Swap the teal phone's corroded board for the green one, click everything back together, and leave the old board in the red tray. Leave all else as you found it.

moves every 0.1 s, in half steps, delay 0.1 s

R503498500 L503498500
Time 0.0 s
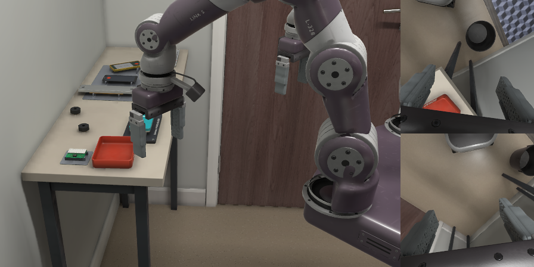C529 R563616528500600500431500427094e619526507 L483622460500600500432500427094e540531441

B503499500
B512497500
B524494500
B535492501
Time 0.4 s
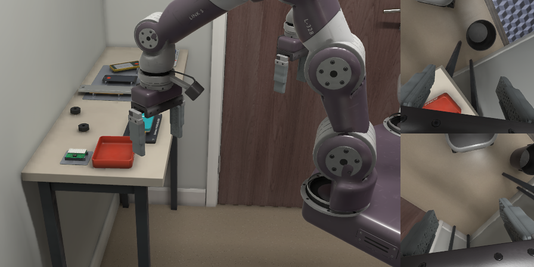C529 R561616532500600500431500427094e616526511 L481622463500600501432501427094e538531446

B545489501
B552487501
B559485501
B561485501
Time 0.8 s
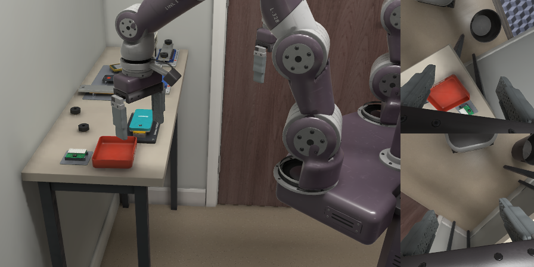C529 R547616551500600500431500427094e604526530 L468622483500600500432501426094e525531465

B562485501
B562485501
B558486501
B551487501
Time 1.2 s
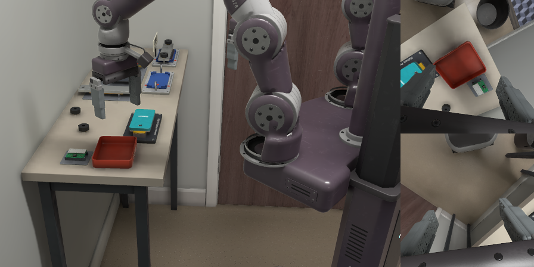C529 R531616575500600500432500427094e588526553 L452622506501600500433500426094e510531487

B543489500
B534491500
B523494500
B511497501
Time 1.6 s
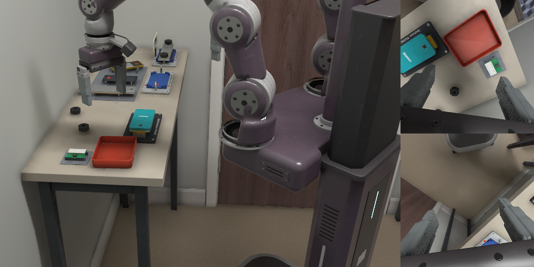C529 R523616588500600499432500427094e580526566 L443622519501600500433500426094e502531500

hold
hold
hold
hold
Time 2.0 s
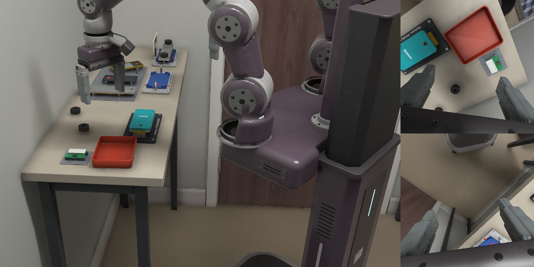C529 R523616588500600500432500427094e580526567 L444622518500600500433500426094e501531501

L503502508500506500484
L510504509500514500500
L520508513500522500500
L526510519500530500500
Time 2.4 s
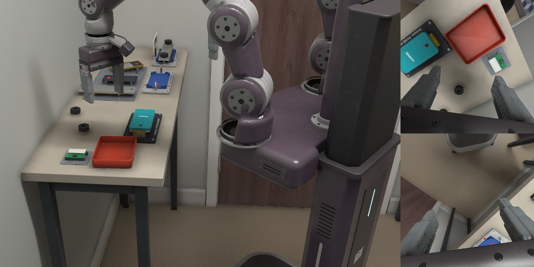C529 R523616588500600500432500427094e579526567 L445623521501600500426500433078e502531502

L527512524500536500500
L527514524500538500500
L525514523500538500500
L524514522501538501500
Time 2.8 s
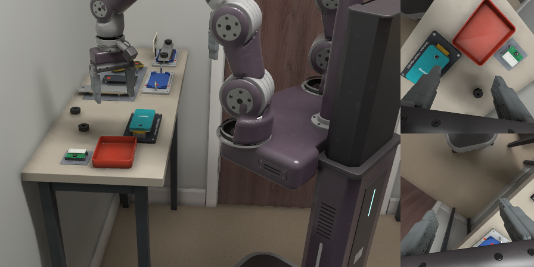C529 R523616588500600500432500427094e579526567 L451627526500600500410500456078e503531503

L524514522501536501500
L524514522500534500500
L528518523500532500500
L531524528500530500500
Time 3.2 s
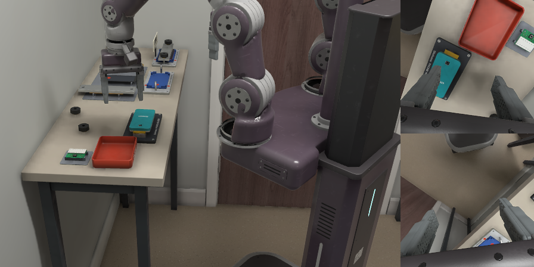C529 R523616588500600500432500427094e579526567 L456630531500600500402500481078e504531505

L535530532500530500500
L535534532500528500500
L527526524501520499500
L516516515501512499500
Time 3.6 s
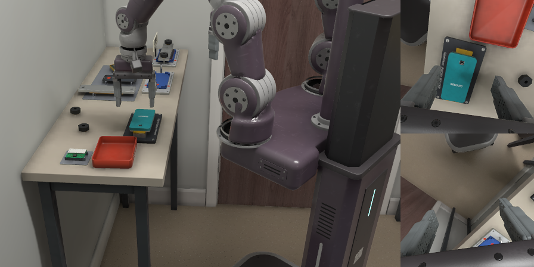C529 R523616588500600500432500427094e579526567 L462637538500600499400500501078e504532510

L506506505501506501500
L503500500
hold
hold
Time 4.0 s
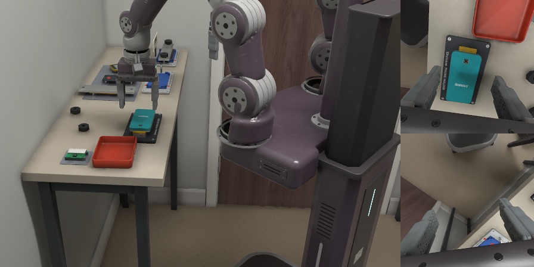C529 R523616588500600500432500427094e579526567 L463638538500600500400500504078e504532510

hold
hold
L503496500
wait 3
L503510508
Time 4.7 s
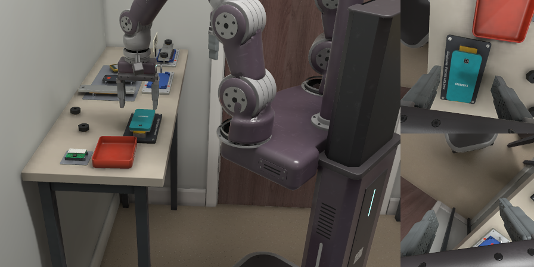C529 R523616588500600500432500427094e579526567 L463638539500600500400500504078e504532510

L505524521
L506538532
L507548536501500499500
L505540527
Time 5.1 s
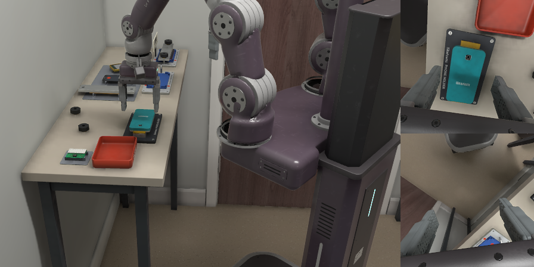C529 R523616588500600500432500427094e579526567 L464645544500600499400500504078e500536516

L503528511
L503514503
hold
hold
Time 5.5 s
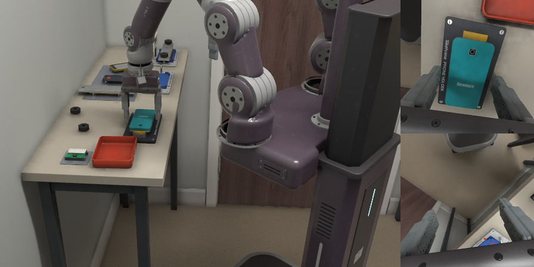C529 R523616588500600500432500427094e579526567 L464650546500600500400500504078e498538519

hold
L500504500
L501510501
L503510503
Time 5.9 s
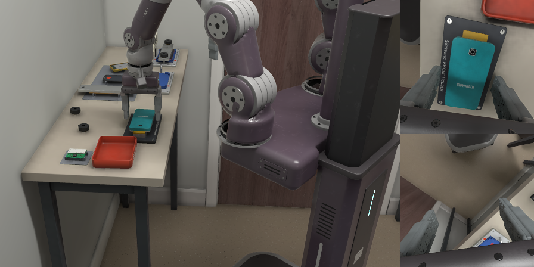C529 R523616588500600500432500427094e579526567 L464651547500600500400500504078e497539519

L502508504
L501504501
hold
hold
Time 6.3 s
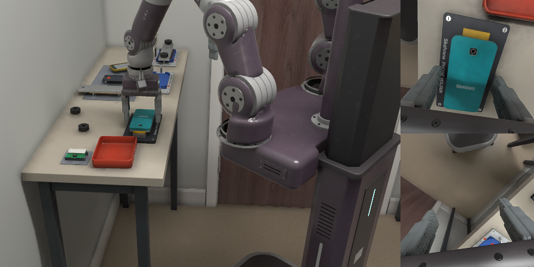C529 R523616588500600500432500427094e579526567 L464653547500600500400500504078e496540520

L501500499500500500460
L501500499500500500460
L501498499500500500460
L501498499500500500490
L501498499499500501490
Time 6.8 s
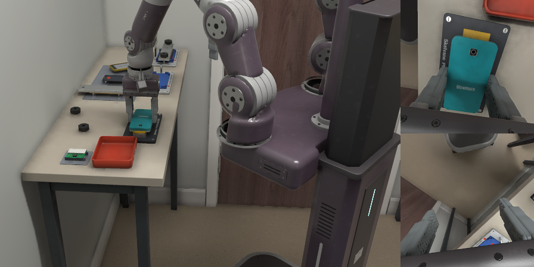C529 R523616588500600500432500427094e579526567 L464653547501600500400501504057e496540520

L501498499499500501490
hold
hold
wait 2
L501496499500496500500
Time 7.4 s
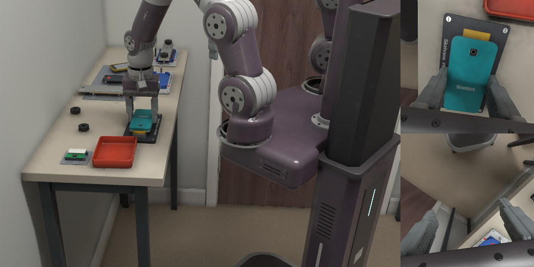C529 R523616588500600500432500427094e579526567 L464653547500600500400500504057e496540520

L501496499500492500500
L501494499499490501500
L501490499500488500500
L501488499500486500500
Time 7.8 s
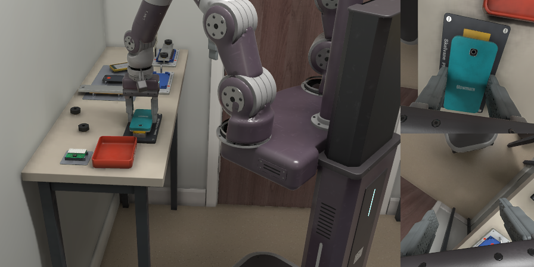C529 R523616588500600500432500427094e579526567 L464653547501600500400501503057e496540520

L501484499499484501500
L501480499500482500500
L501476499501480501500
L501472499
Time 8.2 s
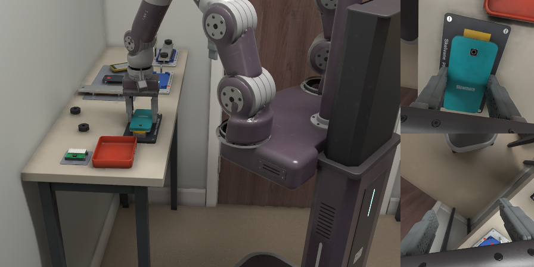C529 R522616588500600500432500427094e580526567 L464652547500600500400500500058e497539519

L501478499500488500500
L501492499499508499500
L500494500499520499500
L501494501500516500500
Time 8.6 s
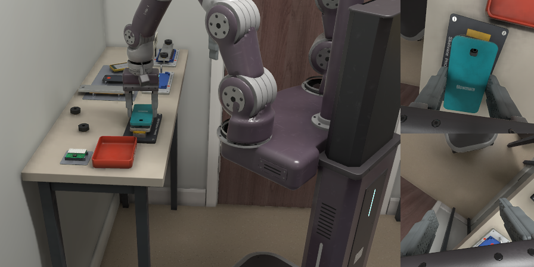C529 R523616588500600500432500427094e579526567 L464649547501600500400501501058e498538518

hold
hold
L501498499
R501498499 L499498499
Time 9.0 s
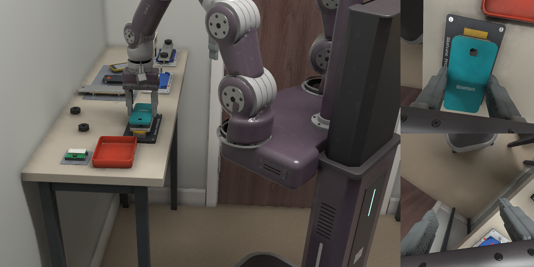C529 R523616588500600500432500427094e579526567 L464648547500600500400500504057e499538518

L492492500
L480488504
L455488510
L431492516
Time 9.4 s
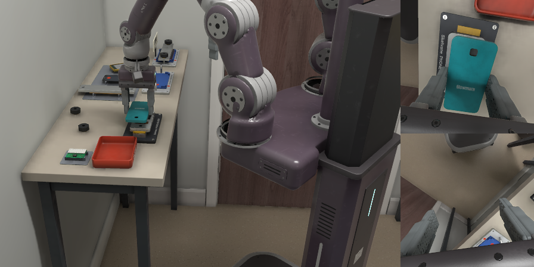C529 R523616588500600500432500427094e579526567 L459646548501600500400501504057e496539519

L417500519
L414508519
L427526517
L448546512
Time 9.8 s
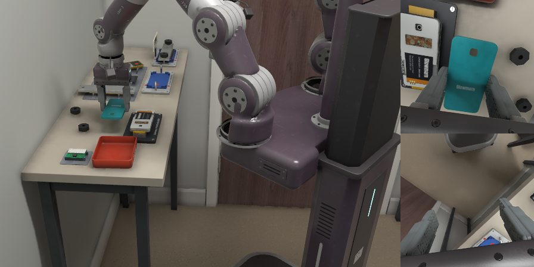C529 R523616588500600500432500427094e579526567 L441649553502600500400502504057e485547523

L471550506
L490542502
L500530500
L503518500
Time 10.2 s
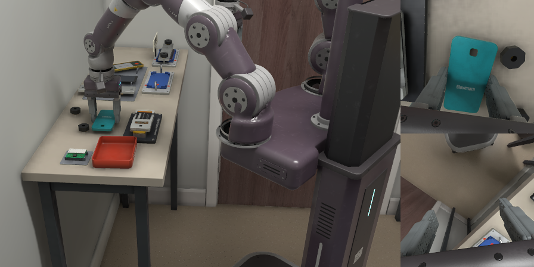C529 R523616588500600500432500427094e580526567 L437659554501600500400501504057e479554525

hold
hold
L501500501500500500510
hold
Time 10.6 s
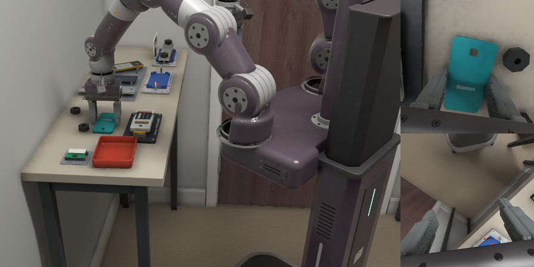C529 R523616588500600500432500427094e579526567 L437660554500600500400500504063e479554525

hold
L501498499
L501496499
L501486499
L504470498
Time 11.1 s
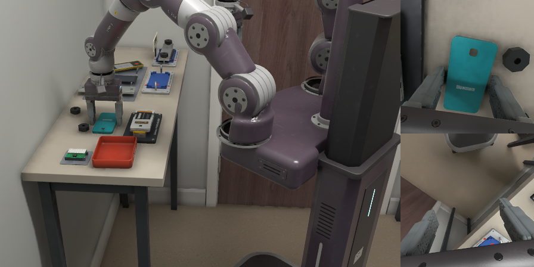C529 R523616588500600500432500427094e579526567 L437659554500600500400500504068e479554525

L517452496
L535442494
L562454489
L583474484
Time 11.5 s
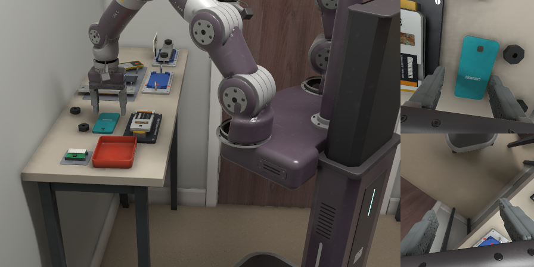C529 R523616588500600500432500427094e579526567 L444649552500600500400500504068e487545522

L590490482
L587502482
L569512487
L543520491
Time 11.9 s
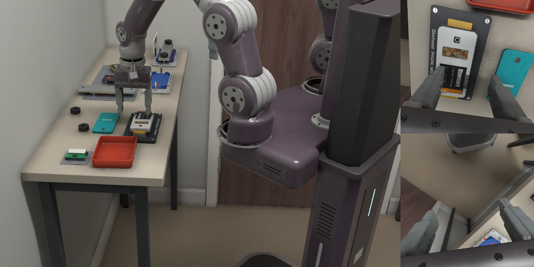C529 R523616588500600500432500427094e579526567 L462649549500600500400500504068e497539519

L521524495
L508520497500500500500
L504510498
hold
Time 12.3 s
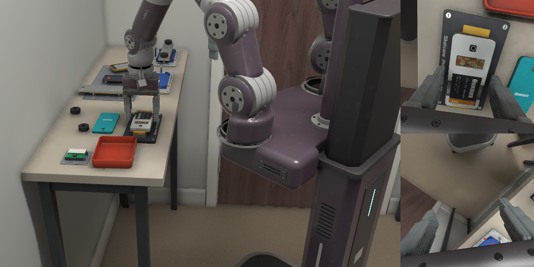C529 R523616588500600500432500427094e579526567 L464653548500600500400500504068e496540521

hold
hold
L500500500500498500500
L500500500500498500460
L501500499500498500460
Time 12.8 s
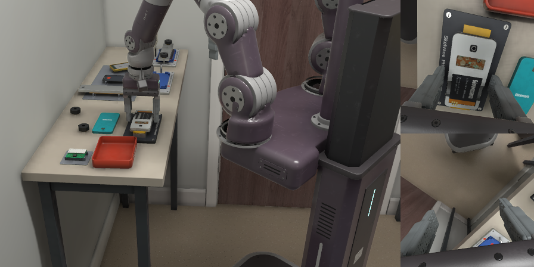C529 R523616588500600500432500427094e579526567 L464653548500600500400500503054e496540521

L500498500500500500460
L500498500500500500490
L501500499499500501490
L501504499493500502490
L501508499486500501500
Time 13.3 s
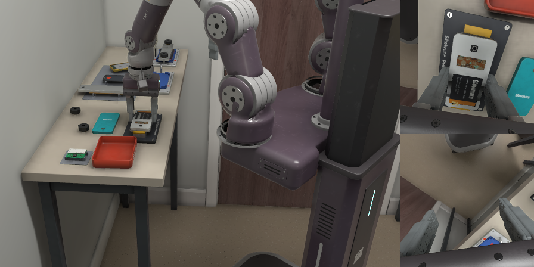C529 R523616588500600500432500427094e579526567 L464653548500600499400500503054e496540521

L501508499483500501500
L500510500483500501500
L500510500483500501500
L501510499483500501500
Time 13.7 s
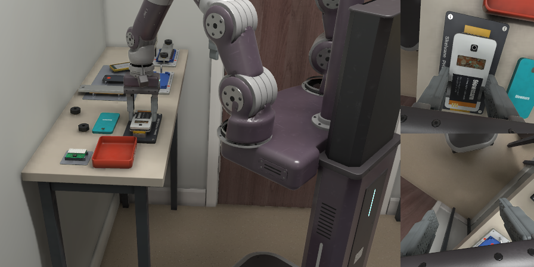C529 R523616588500600500432500427094e579526567 L464653548500599489400500503054e496542525

L500512500489500500500
L500512500494500500500
hold
hold
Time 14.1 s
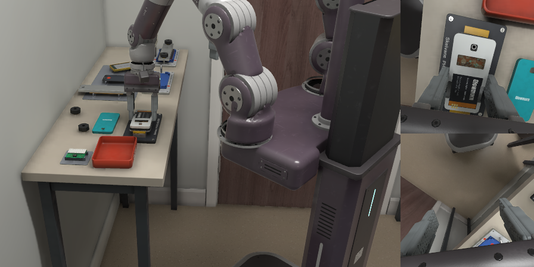C529 R523616588500600500432500427094e579526567 L464653548500599483400500503054e496543526

L501500499
L499488499
L485474502
L468468506
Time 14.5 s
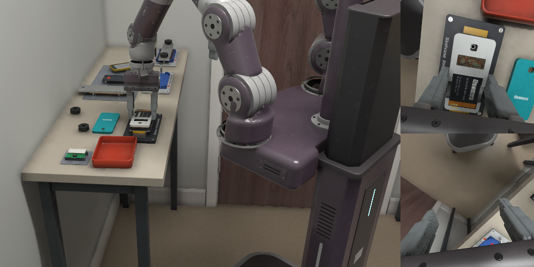C529 R523616588500600500432500427094e579526567 L463650549500598482400500503054e496542526

L440478513503500500500
L413490521507502501500
L403506523507502501500
L412520519507502501500
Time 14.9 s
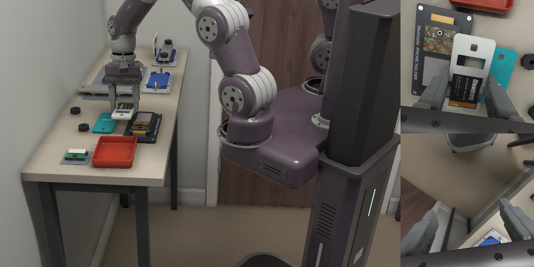C529 R523616588500600500432500427094e579526567 L446648553500599485400501504054e487548527

L440534513506500503500
L471540506
L489534503
L499522501
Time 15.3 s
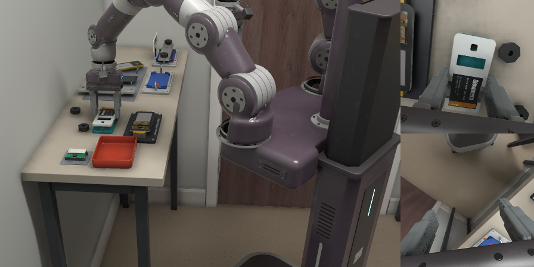C529 R523616588500600500432500427094e580526567 L437656555500599488400500504054e480555529

L503510500
hold
hold
hold
hold
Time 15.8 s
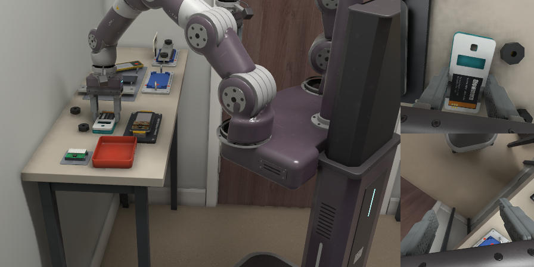C529 R523616588500600500432500427094e579526567 L437657555500599488400500504054e480556529

L501500499500500500510
hold
hold
hold
L501494501
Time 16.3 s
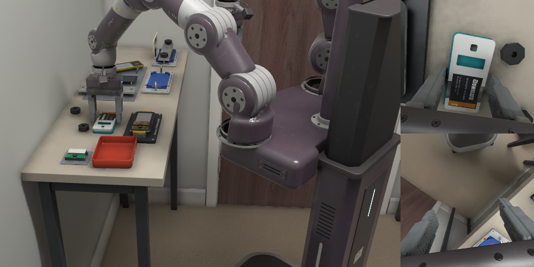C529 R523616588500600500432500427094e579526567 L437658555500599488400500504064e480556529

L503482500
L506470497500500500491
L524456489501500501500
L546452480504500501500
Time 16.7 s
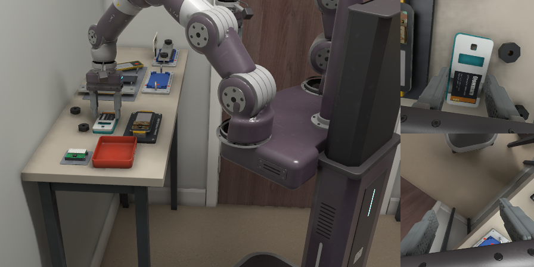C529 R523616588500600500432500427094e579526567 L439652554499599488400500504055e483552527

L569464469508500500500
L586484462513500498500
L589500459513498498500
L582508464513498498500
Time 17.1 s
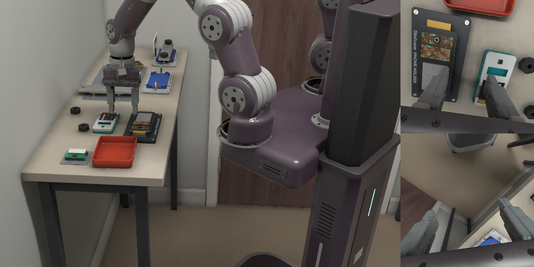C529 R523616588500600500432500427094e579526567 L456648546499600497400499503055e495540519

L558518475
L533526484
L515524492500500497500
L506518497
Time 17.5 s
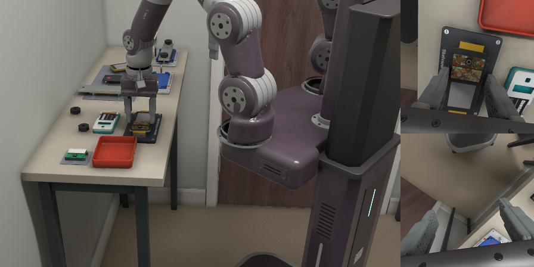C529 R523616588500600500432500427094e579526567 L464652543500600500400500503055e497539517

hold
hold
hold
L503502500500500500460
L503502500500500500460
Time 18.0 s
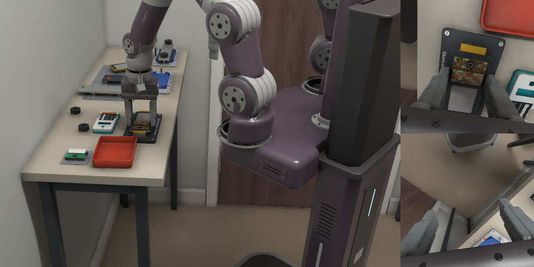C529 R523616588500600500432500427094e579526567 L464653543500600500400500503055e496539518

L501502499500500500460
L501502499500500500490
L501502499499500501490
L501504499494500500490
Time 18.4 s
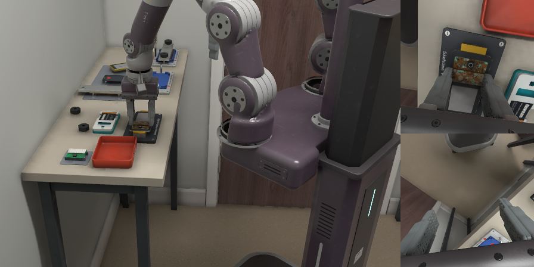C529 R523616588500600500432500427094e579526567 L464653543500600500400500503045e497539518

L501506499489500500500
L501508499486500501500
L503508500489500500500
L501508499492500500500
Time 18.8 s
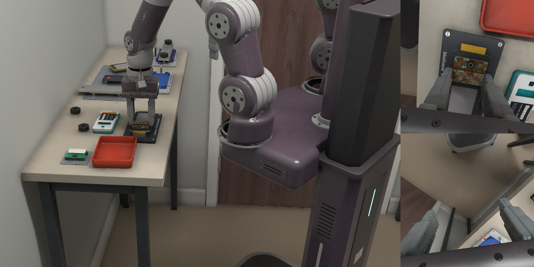C529 R523616588500600500432500427094e579526567 L464653543500600492400500503045e496540520

hold
hold
L501498499
L501488496
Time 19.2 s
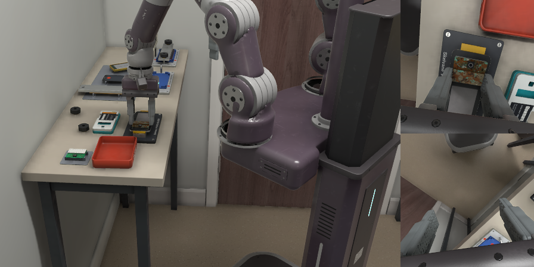C529 R523616588500600500432500427094e579526567 L464653542500599490400500503045e496541521

L497474486
L489468471501500501500
L479476446507498501500
L470488426513496498500
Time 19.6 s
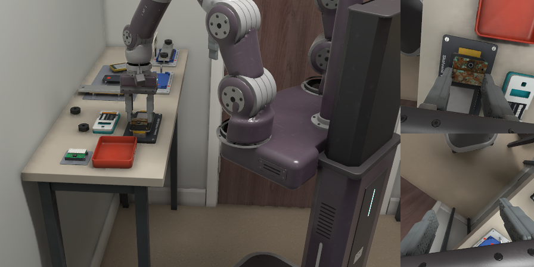C529 R523616588500600500432500427094e579526567 L462648538499600491400500503045e498537515

L465498417514496499500
L465504414510498501500
L470504423504498501500
L474506433
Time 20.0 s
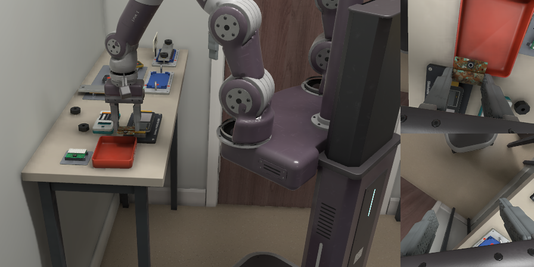C529 R523616588500600500432500427094e579526567 L454648520501600501400501501045e495536504

L482506454
L490504472
hold
L501500496
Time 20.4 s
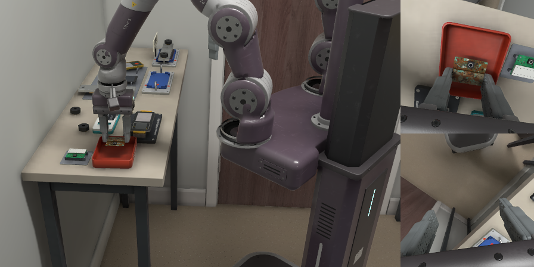C529 R523616588500600500432500427094e579526567 L451649512500600500400500500045e492537501

hold
hold
L499508504
L498520509
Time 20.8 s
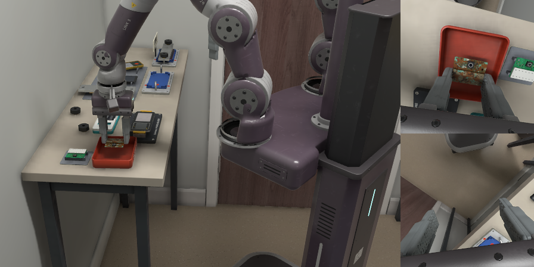C529 R523616588500600500432500427094e579526567 L451650511500600500400500500045e492538501

L499532507
L501536501e469516507
L501530499
L501518499
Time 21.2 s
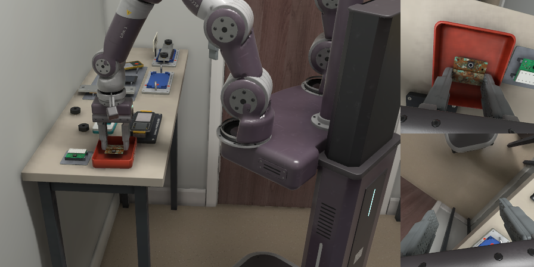C529 R523616588500600500432500427094e579525567 L450657512501600500400501500045e486541503

hold
L503498500
hold
hold
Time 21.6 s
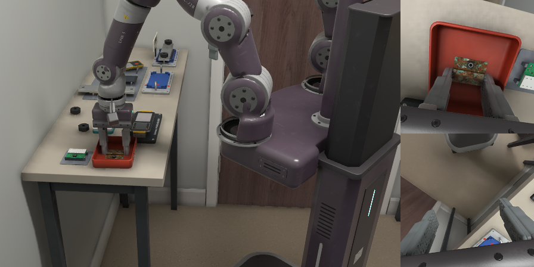C529 R523616588500600500432500427094e579525567 L450659512500600500400500500045e485542503

L501498501500500500510
L503498500500500500506
hold
L501498499
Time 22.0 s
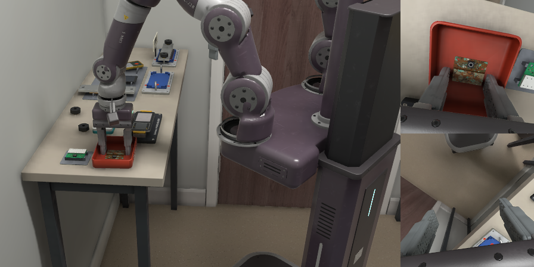C529 R523616588500600500432500427094e579525567 L450659512500600500400500500051e485542503

L500496500
L501482501
L501466499
L496452496
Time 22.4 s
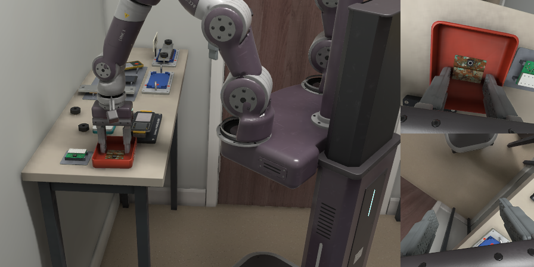C529 R523616588500600500432500427094e579525567 L450655512500600500400500500051e488540503

L484448491500500500506
L451462479500502500500
L421484468500504500500
L411496464500504500500
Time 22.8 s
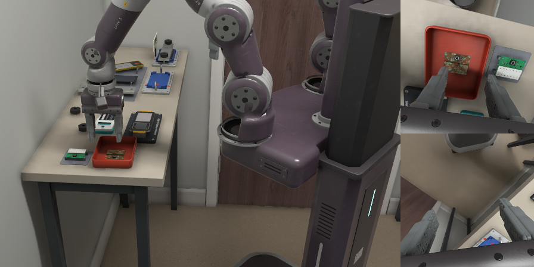C529 R523616588500600500432500427094e579525567 L440647508500600501400500502057e486539500

L419502467
L442502477499502501500
L467500486
L487500493
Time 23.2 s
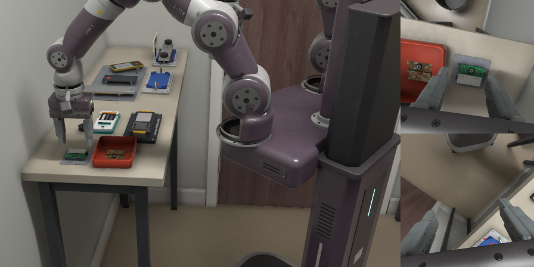C529 R523616588500600500432500427094e579525567 L426648503501600500400501503057e478545497

hold
hold
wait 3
L504498501
hold
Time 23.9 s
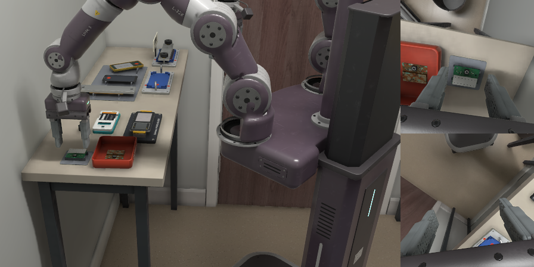C529 R523616588500600500432500427094e579525567 L426648503500600500400500503057e478545497

hold
hold
L503504508
L502514518
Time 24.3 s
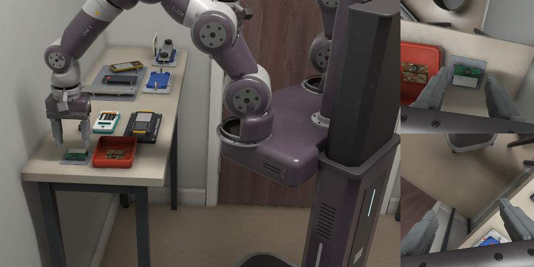C529 R523616588500600500432500427094e579525567 L426649504500600500400500503057e478545498

L502526524
L504534525
L504528517
L502516504
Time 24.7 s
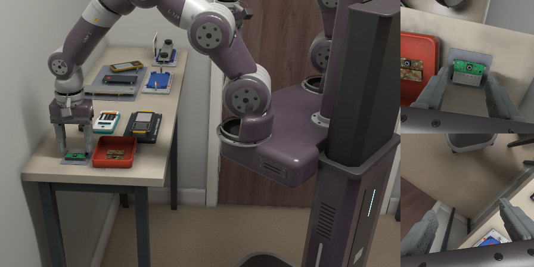C529 R523616588500600500432500427094e579525567 L426656508501600500400501503057e475549501

L501506499
hold
hold
hold
L503498500500500500460
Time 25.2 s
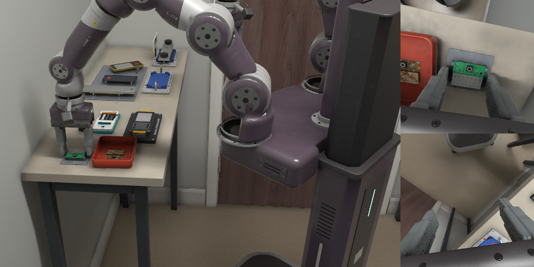C529 R523616588500600500432500427094e579525567 L426657508500600500400500503057e474549500

L503498500500500500460
L503498500500500500460
L503500500500500500490
L503492500499500501490
L504478501499500501490
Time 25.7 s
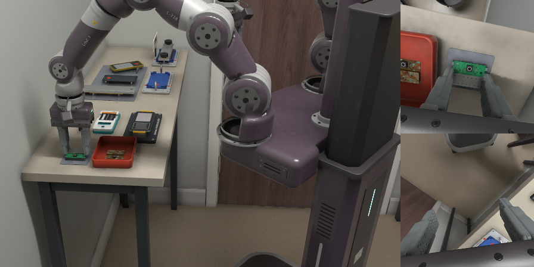C529 R523616588500600500432500427094e579525567 L426656508501600500400501503043e474549501

L515464511
L537458528
L557464547
L571480559501500499500
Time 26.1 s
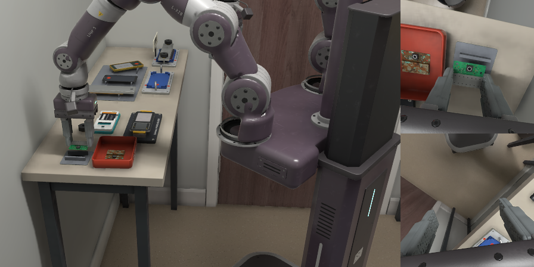C529 R523616588500600500432500427094e579525567 L431649512499600499400499503043e482543503

L578494566
L579498567
L578498566
L581498566
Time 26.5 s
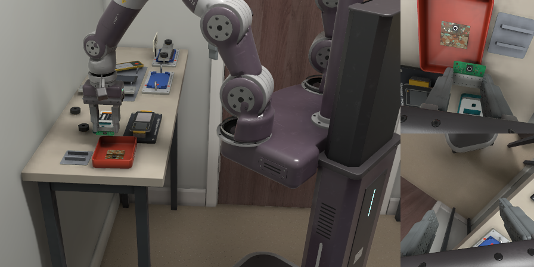C529 R523616588500600500432500427094e579525567 L447648526500600499400500503043e492538509

L575502563
L566506555
L550510540
L528514520
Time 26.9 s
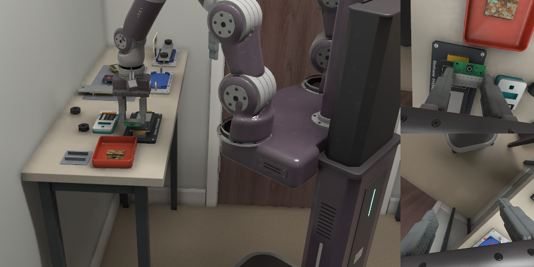C529 R523616588500600500432500427094e579525567 L462649539500600499400500503043e498537515

L512514508
hold
hold
hold
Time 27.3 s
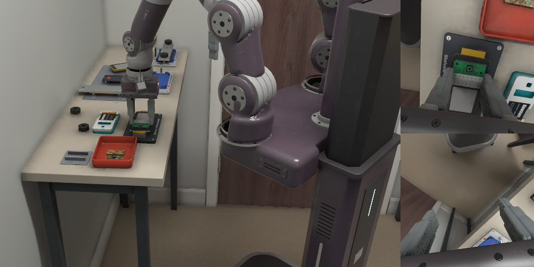C529 R523616588500600500432500427094e579525567 L464651541500600500400500503043e497538516

hold
L500498500
hold
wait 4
L500502500
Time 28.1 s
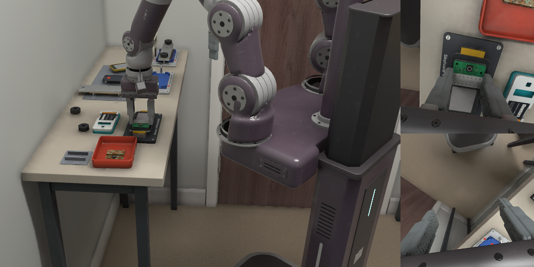C529 R523616588500600500432500427094e579525567 L464651541500600500400500503043e497538516

L500508500
L501514499
L503516500
L503522500
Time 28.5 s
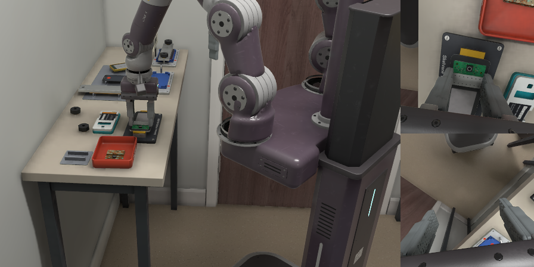C529 R523616588500600500432500427094e579525567 L464653541501600500400501503043e496539517

L503528500
hold
hold
L503512500
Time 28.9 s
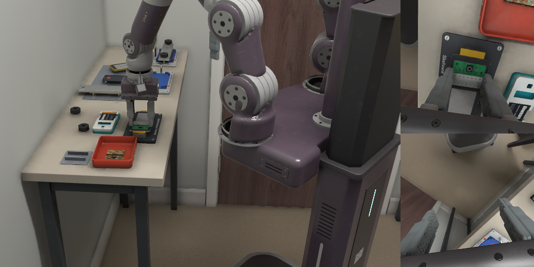C529 R523616588500600500432500427094e579525567 L464653541500600500400500503043e496539517

L503498500
L503496500
hold
L503494500
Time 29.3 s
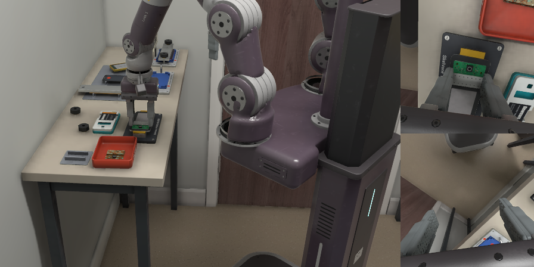C529 R523616588500600500432500427094e579526567 L464653541500600500400500503043e497539517

hold
L503494500500502500512
hold
hold
hold
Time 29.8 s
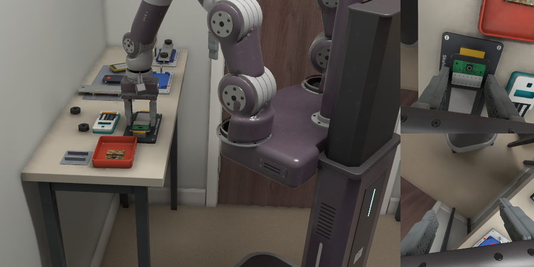C529 R523616588500600500432500427094e579525567 L464652541500600500400500504055e497538516

L501498499
L501488499
L497478500500500500516
L475476507
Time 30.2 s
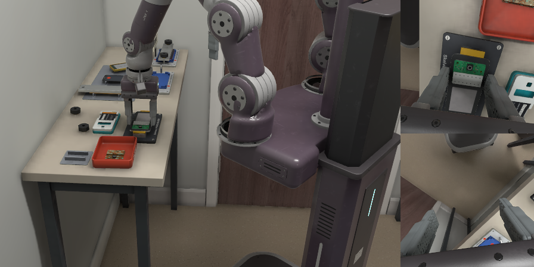C529 R523616588500600500432500427094e579525567 L464650541500600500400500504056e498537516

L450482516
L426492524
L415500528
L419504526
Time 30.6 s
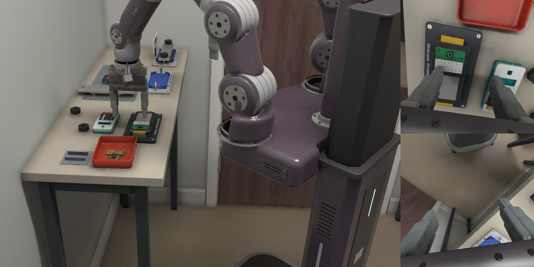C529 R523616588500600500432500427094e579525567 L451648545501600500400501504071e490542518

L432508521
L452508513
L472506507
L487502505
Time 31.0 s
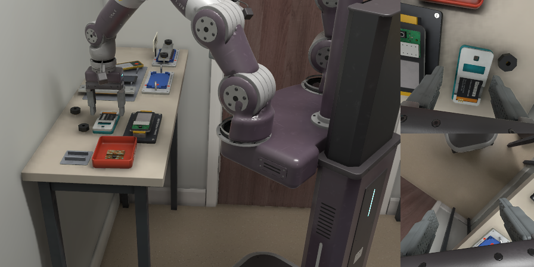C529 R523616588500600500432500427094e579525567 L438649549501600500400501504071e483548521

hold
hold
hold
L503504508
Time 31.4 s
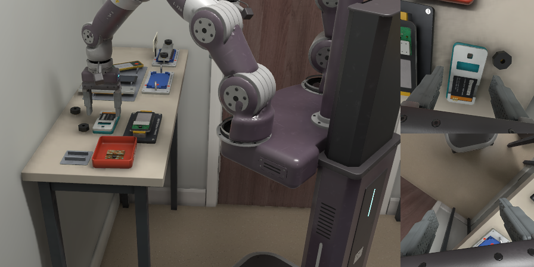C529 R523616588500600500432500427094e579525567 L437650550500600500400500504071e482548521

L502514518
L502524524
L504530522
L503526514
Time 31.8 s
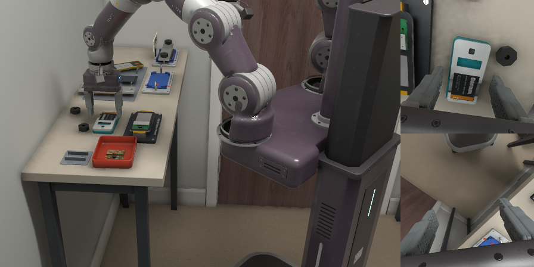C529 R523616588500600500432500427094e579525567 L437654554500600500400500504071e481552525

L502516504
L501508499
hold
hold
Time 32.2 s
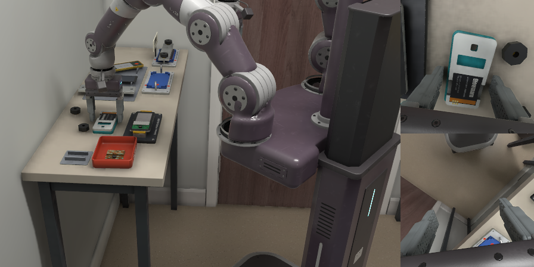C529 R523616588500600500432500427094e579525567 L437658555500600500400500504071e480553526

hold
L501498499500498500460
L501498499500498500460
L503498500500500500460
L503496500501500501490
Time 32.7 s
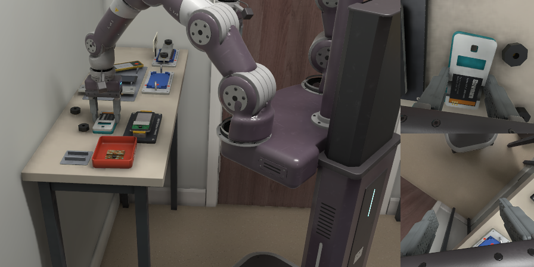C529 R523616588500600500432500427094e579525567 L437658555500600500400500503054e480553526

L503488500501500501490
L501476499500500500490
L517462496
L541450491
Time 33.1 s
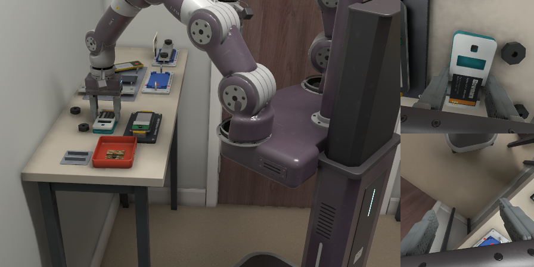C529 R523616588500600500432500427094e579525567 L438654555500600500400500503054e482550524

L569458484
L591476478
L594494478
L586504481
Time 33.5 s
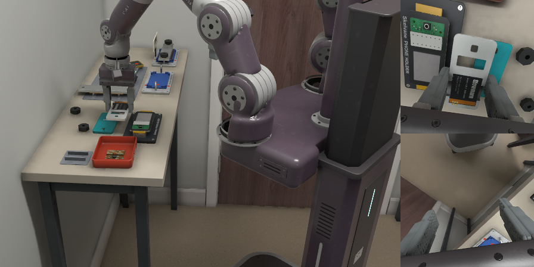C529 R523616588500600500432500427094e579525567 L453647551499600501400499503054e494540520

L563510485
L536516490
L515514495
hold
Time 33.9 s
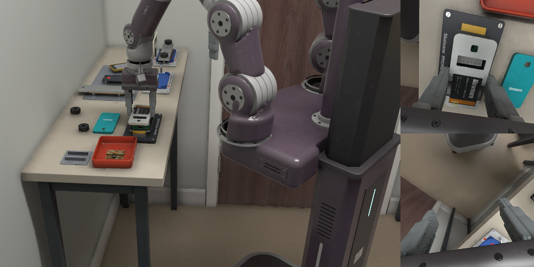C529 R523616588500600500432500427094e579525567 L464650548500600500400500503054e498539519

L503500500
hold
hold
L501500499500498500500
L501504499499498501500
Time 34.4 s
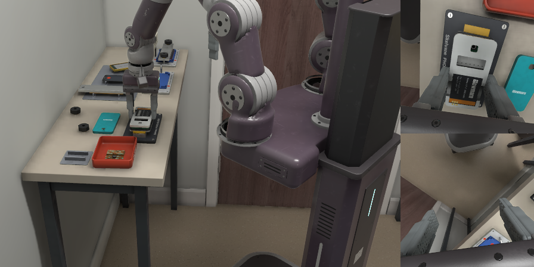C529 R523616588500600500432500427094e579525567 L464651548500600500400500503054e497539520

L501508499
L503510500
L503514500
L501516499
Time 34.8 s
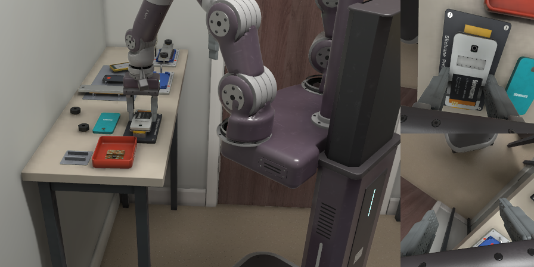C529 R523616588500600500432500427094e579525567 L464653548500600500400500502054e496540521

L501522499
L501528499
L501530499
L501528499
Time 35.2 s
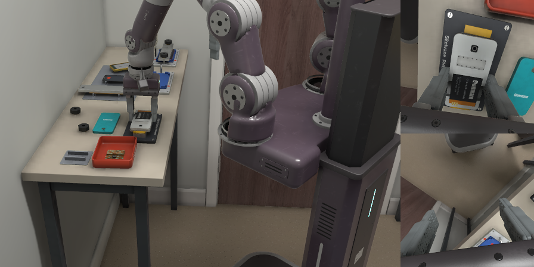C529 R523616588500600500432500427094e579525567 L464653548500600500400500502054e496541521

L501514499
L501500499
L501496499
hold
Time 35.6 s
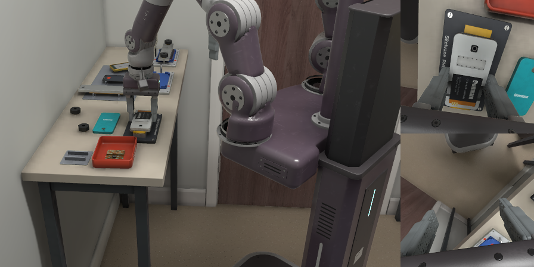C529 R523616588500600500432500427094e579526567 L464653548500600500400500502054e497540520

hold
hold
L501496499500500500510
hold
hold
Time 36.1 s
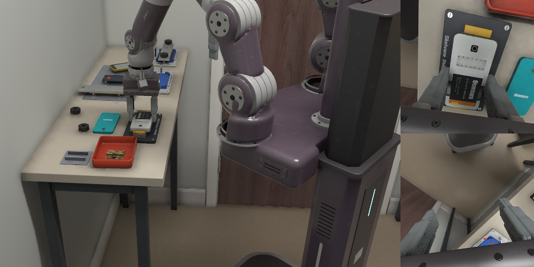C529 R523616588500600500432500427094e579525567 L464653548500600500400500502064e497540520

hold
L501498501
L502492504
L502486507
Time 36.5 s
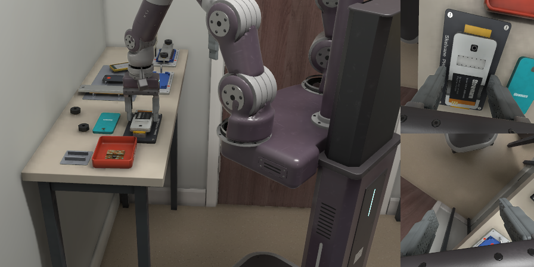C529 R523616588500600500432500427094e579525567 L464652549500600500400500502064e497540521

L502486507
L502492507
hold
hold
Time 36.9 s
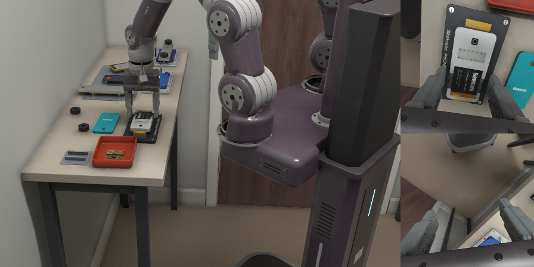C529 R523616588500600500432500427094e579525567 L464650550500600500400500502064e498539521

L503498500501500501471
hold
hold
L501500499
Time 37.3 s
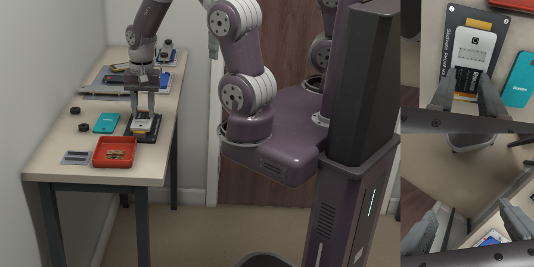C529 R523616588500600500432500427094e579525567 L464650550500600500400500502035e498539521

hold
L501504499
L501510499
L501514499
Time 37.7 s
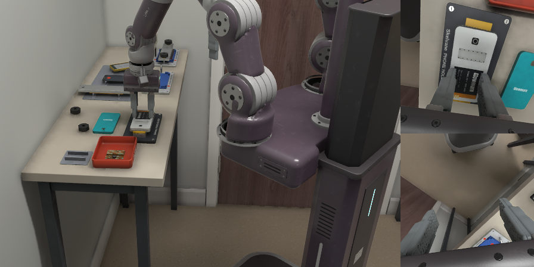C529 R523616588500600500432500427094e579525567 L464651550500600500400500502035e497540521

L501518499
L501526499
L501532499
L501534499
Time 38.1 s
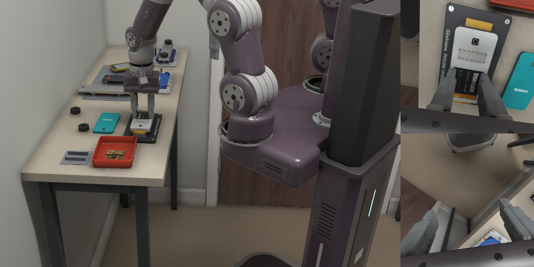C529 R523616588500600500432500427094e579525567 L464651550500600500400500502035e496540521

L501532499
L501518499
L501504499
L501502499
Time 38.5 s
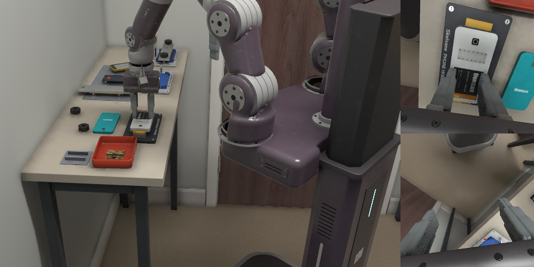C529 R523616588500600500432500427094e579526567 L464651550500600500400500502035e497540521

hold
hold
hold
L501490499
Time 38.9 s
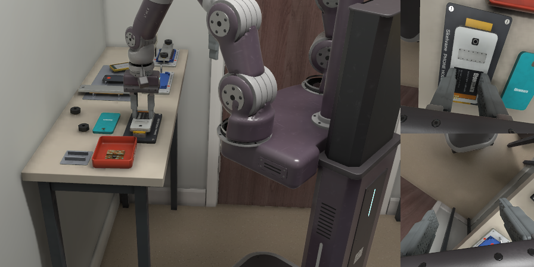C529 R523616588500600500432500427094e579525567 L464651550500600500400500502035e497540521

L497480500500502500540
L474476498
L450484495
L425494493
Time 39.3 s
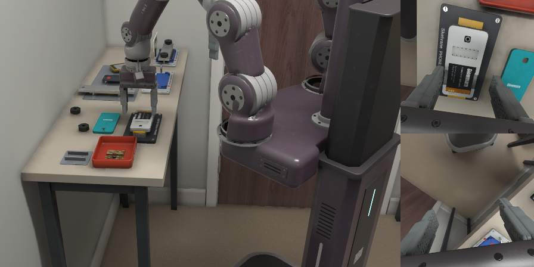C529 R523616588500600500432500427094e579525567 L459648550500600500400500503075e496540520

L412504492
L416512494
L432516494
L453516495
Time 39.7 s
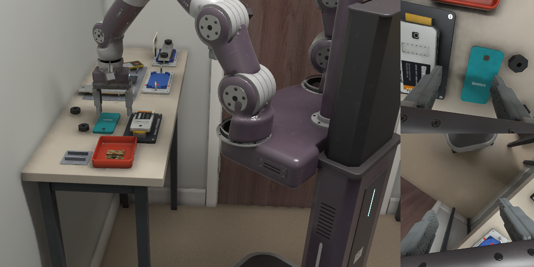C529 R523616588500600500432500427094e579525567 L441650549501600500400501503075e485547521

L473512497
L489504500
hold
L503498500
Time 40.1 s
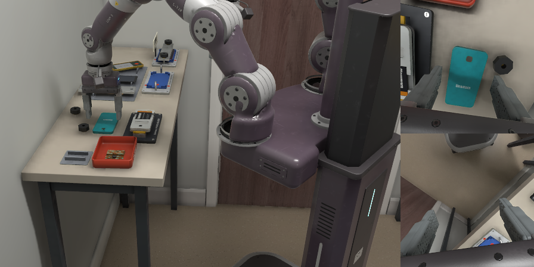C529 R523616588500600500432500427094e579525567 L437652549500600500400500503075e482549521

hold
hold
hold
L503506508500502500500
L504514520
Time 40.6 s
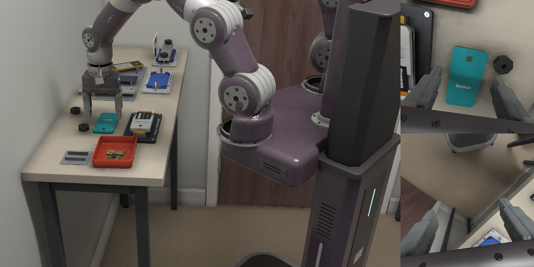C529 R523616588500600500432500427094e579525567 L437652549500600500400500503075e482549521

L504524522
L504530520
L502526513
L502518504
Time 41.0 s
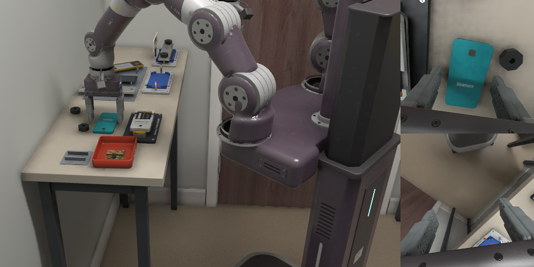C529 R523616588500600500432500427094e579525567 L437658553500600500400500504075e480554525

L503508500501502501500
hold
hold
hold
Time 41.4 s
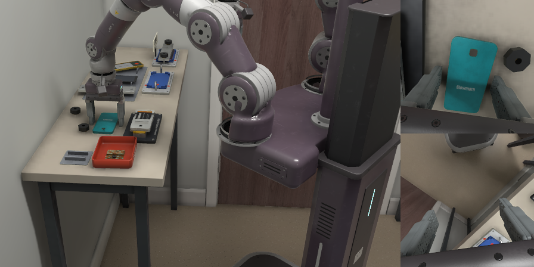C529 R523616588500600500432500427094e579525567 L438660553500600500400500505075e480554525

L501498499500500500460
L501498499500500500460
L503498500500500500460
L501498501500500500490
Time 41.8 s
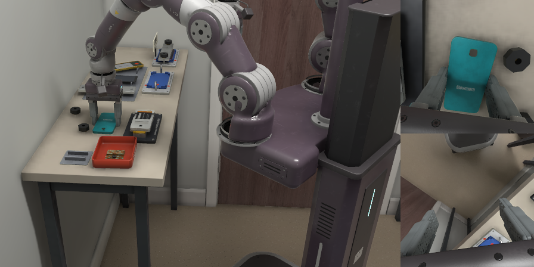C529 R523616588500600500432500427094e579525567 L437660553500600500400500505058e480554525

L503490500500500500490
L501474499500500500490
L514456497
L535440491
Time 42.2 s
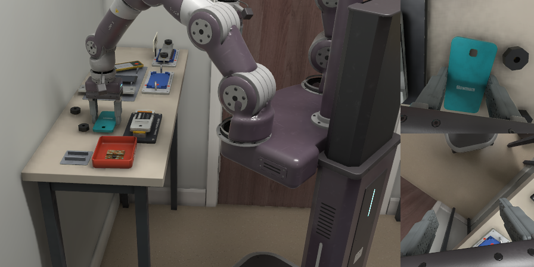C529 R523616588500600500432500427094e579525567 L438656553500600500400500505057e482551524

L562444486500498500500
L587466479
L597490477499498499500
L587502479
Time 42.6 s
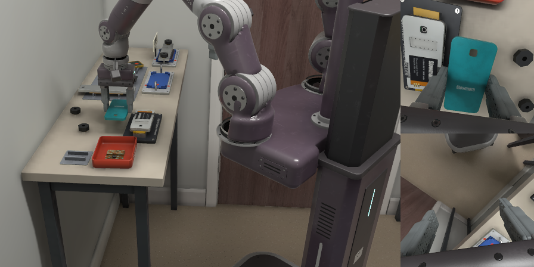C529 R523616588500600500432500427094e579525567 L452647550499600501400499504057e494540519

L567510483
L539516490
L517514496
hold
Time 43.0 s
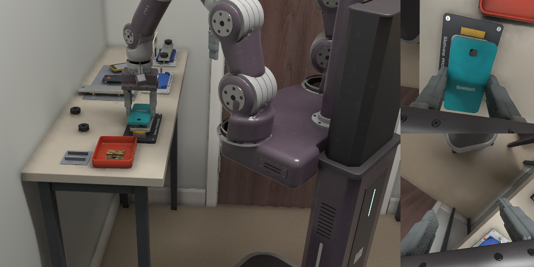C529 R523616588500600500432500427094e579525567 L464650547500600500400500503057e498539519

hold
hold
L501502499
L501504499
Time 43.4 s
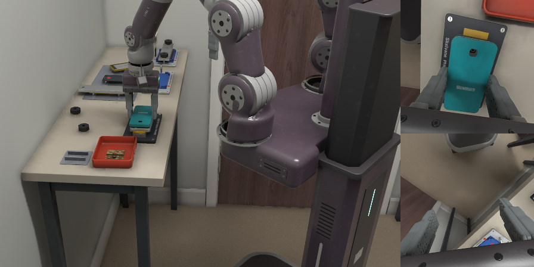C529 R523616588500600500432500427094e579525567 L464650547500600500400500503057e498539519

L501510499
L501514499
L501516499
L501518499
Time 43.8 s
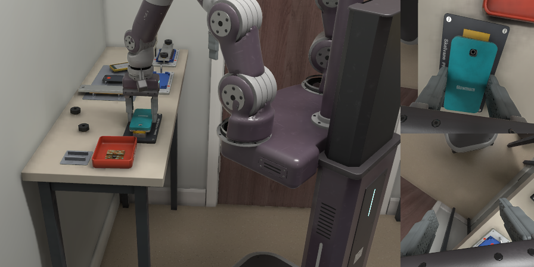C529 R523616588500600500432500427094e579525567 L464653547500600500400500503057e497540520

L501524499
L501530499
L501530499
L501528499
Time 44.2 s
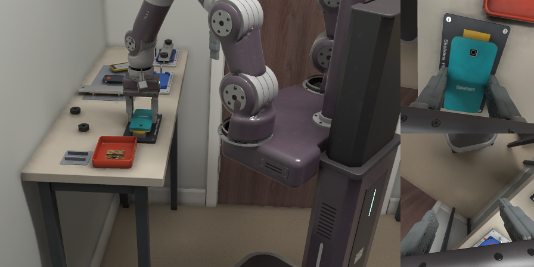C529 R523616588500600500432500427094e579525567 L464653547500600500400500503057e496540520

L501514499
L501500499
L501496499
hold
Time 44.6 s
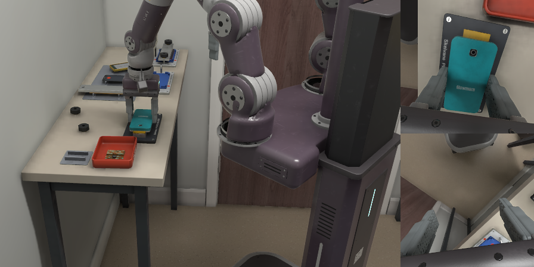C529 R523616588500600500432500427094e579526567 L464653547500600500400500503057e497540520

hold
hold
L501496499500500500514
hold
hold
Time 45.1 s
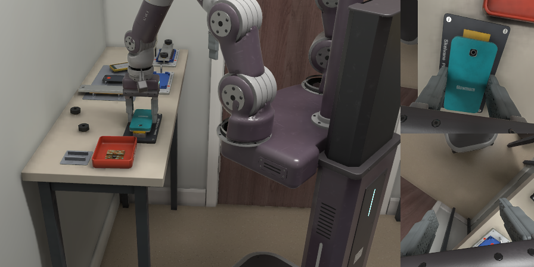C529 R523616588500600500432500427094e579525567 L464653547500600500400500503072e497540519

hold
L503496500
L503482500
L501462499
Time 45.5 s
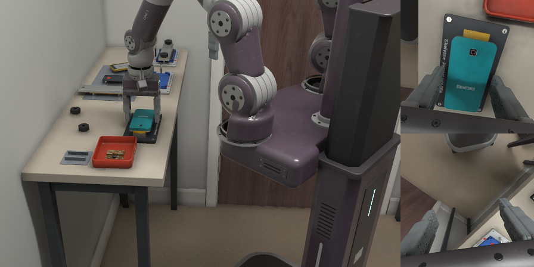C529 R523616588500600500432500427094e579525567 L464651547500600500400500503071e498539519

L501432487
L502412474
L501408466
L500418465
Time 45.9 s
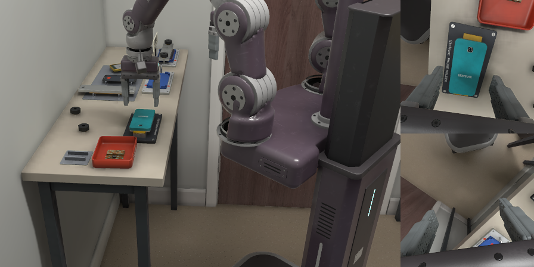C529 R523616588500600500432500427094e579525567 L464634543500600501400500503071e507532510

L500442473
L501462482
L501482490
hold
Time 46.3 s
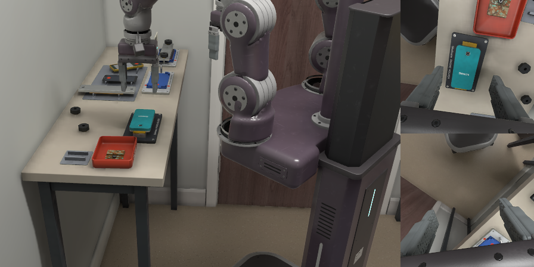C529 R523616588500600500432500427094e579525567 L464625538500600501400500503071e511529505

hold
hold
hold
hold
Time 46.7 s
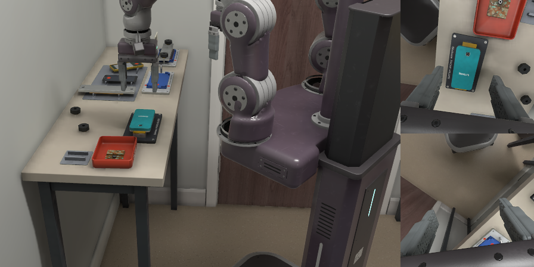C529 R523616588500600500432500427094e579525567 L464625538500600500400500503071e511529505

hold
hold
hold
hold
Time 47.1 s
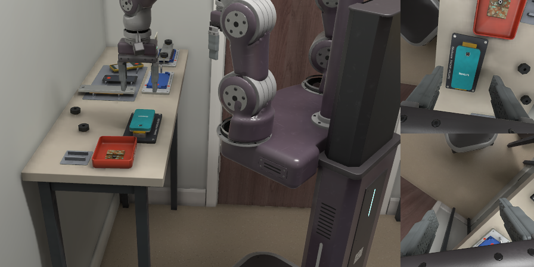C529 R523616588500600500432500427094e579525567 L464625538500600500400500503071e511529505

done
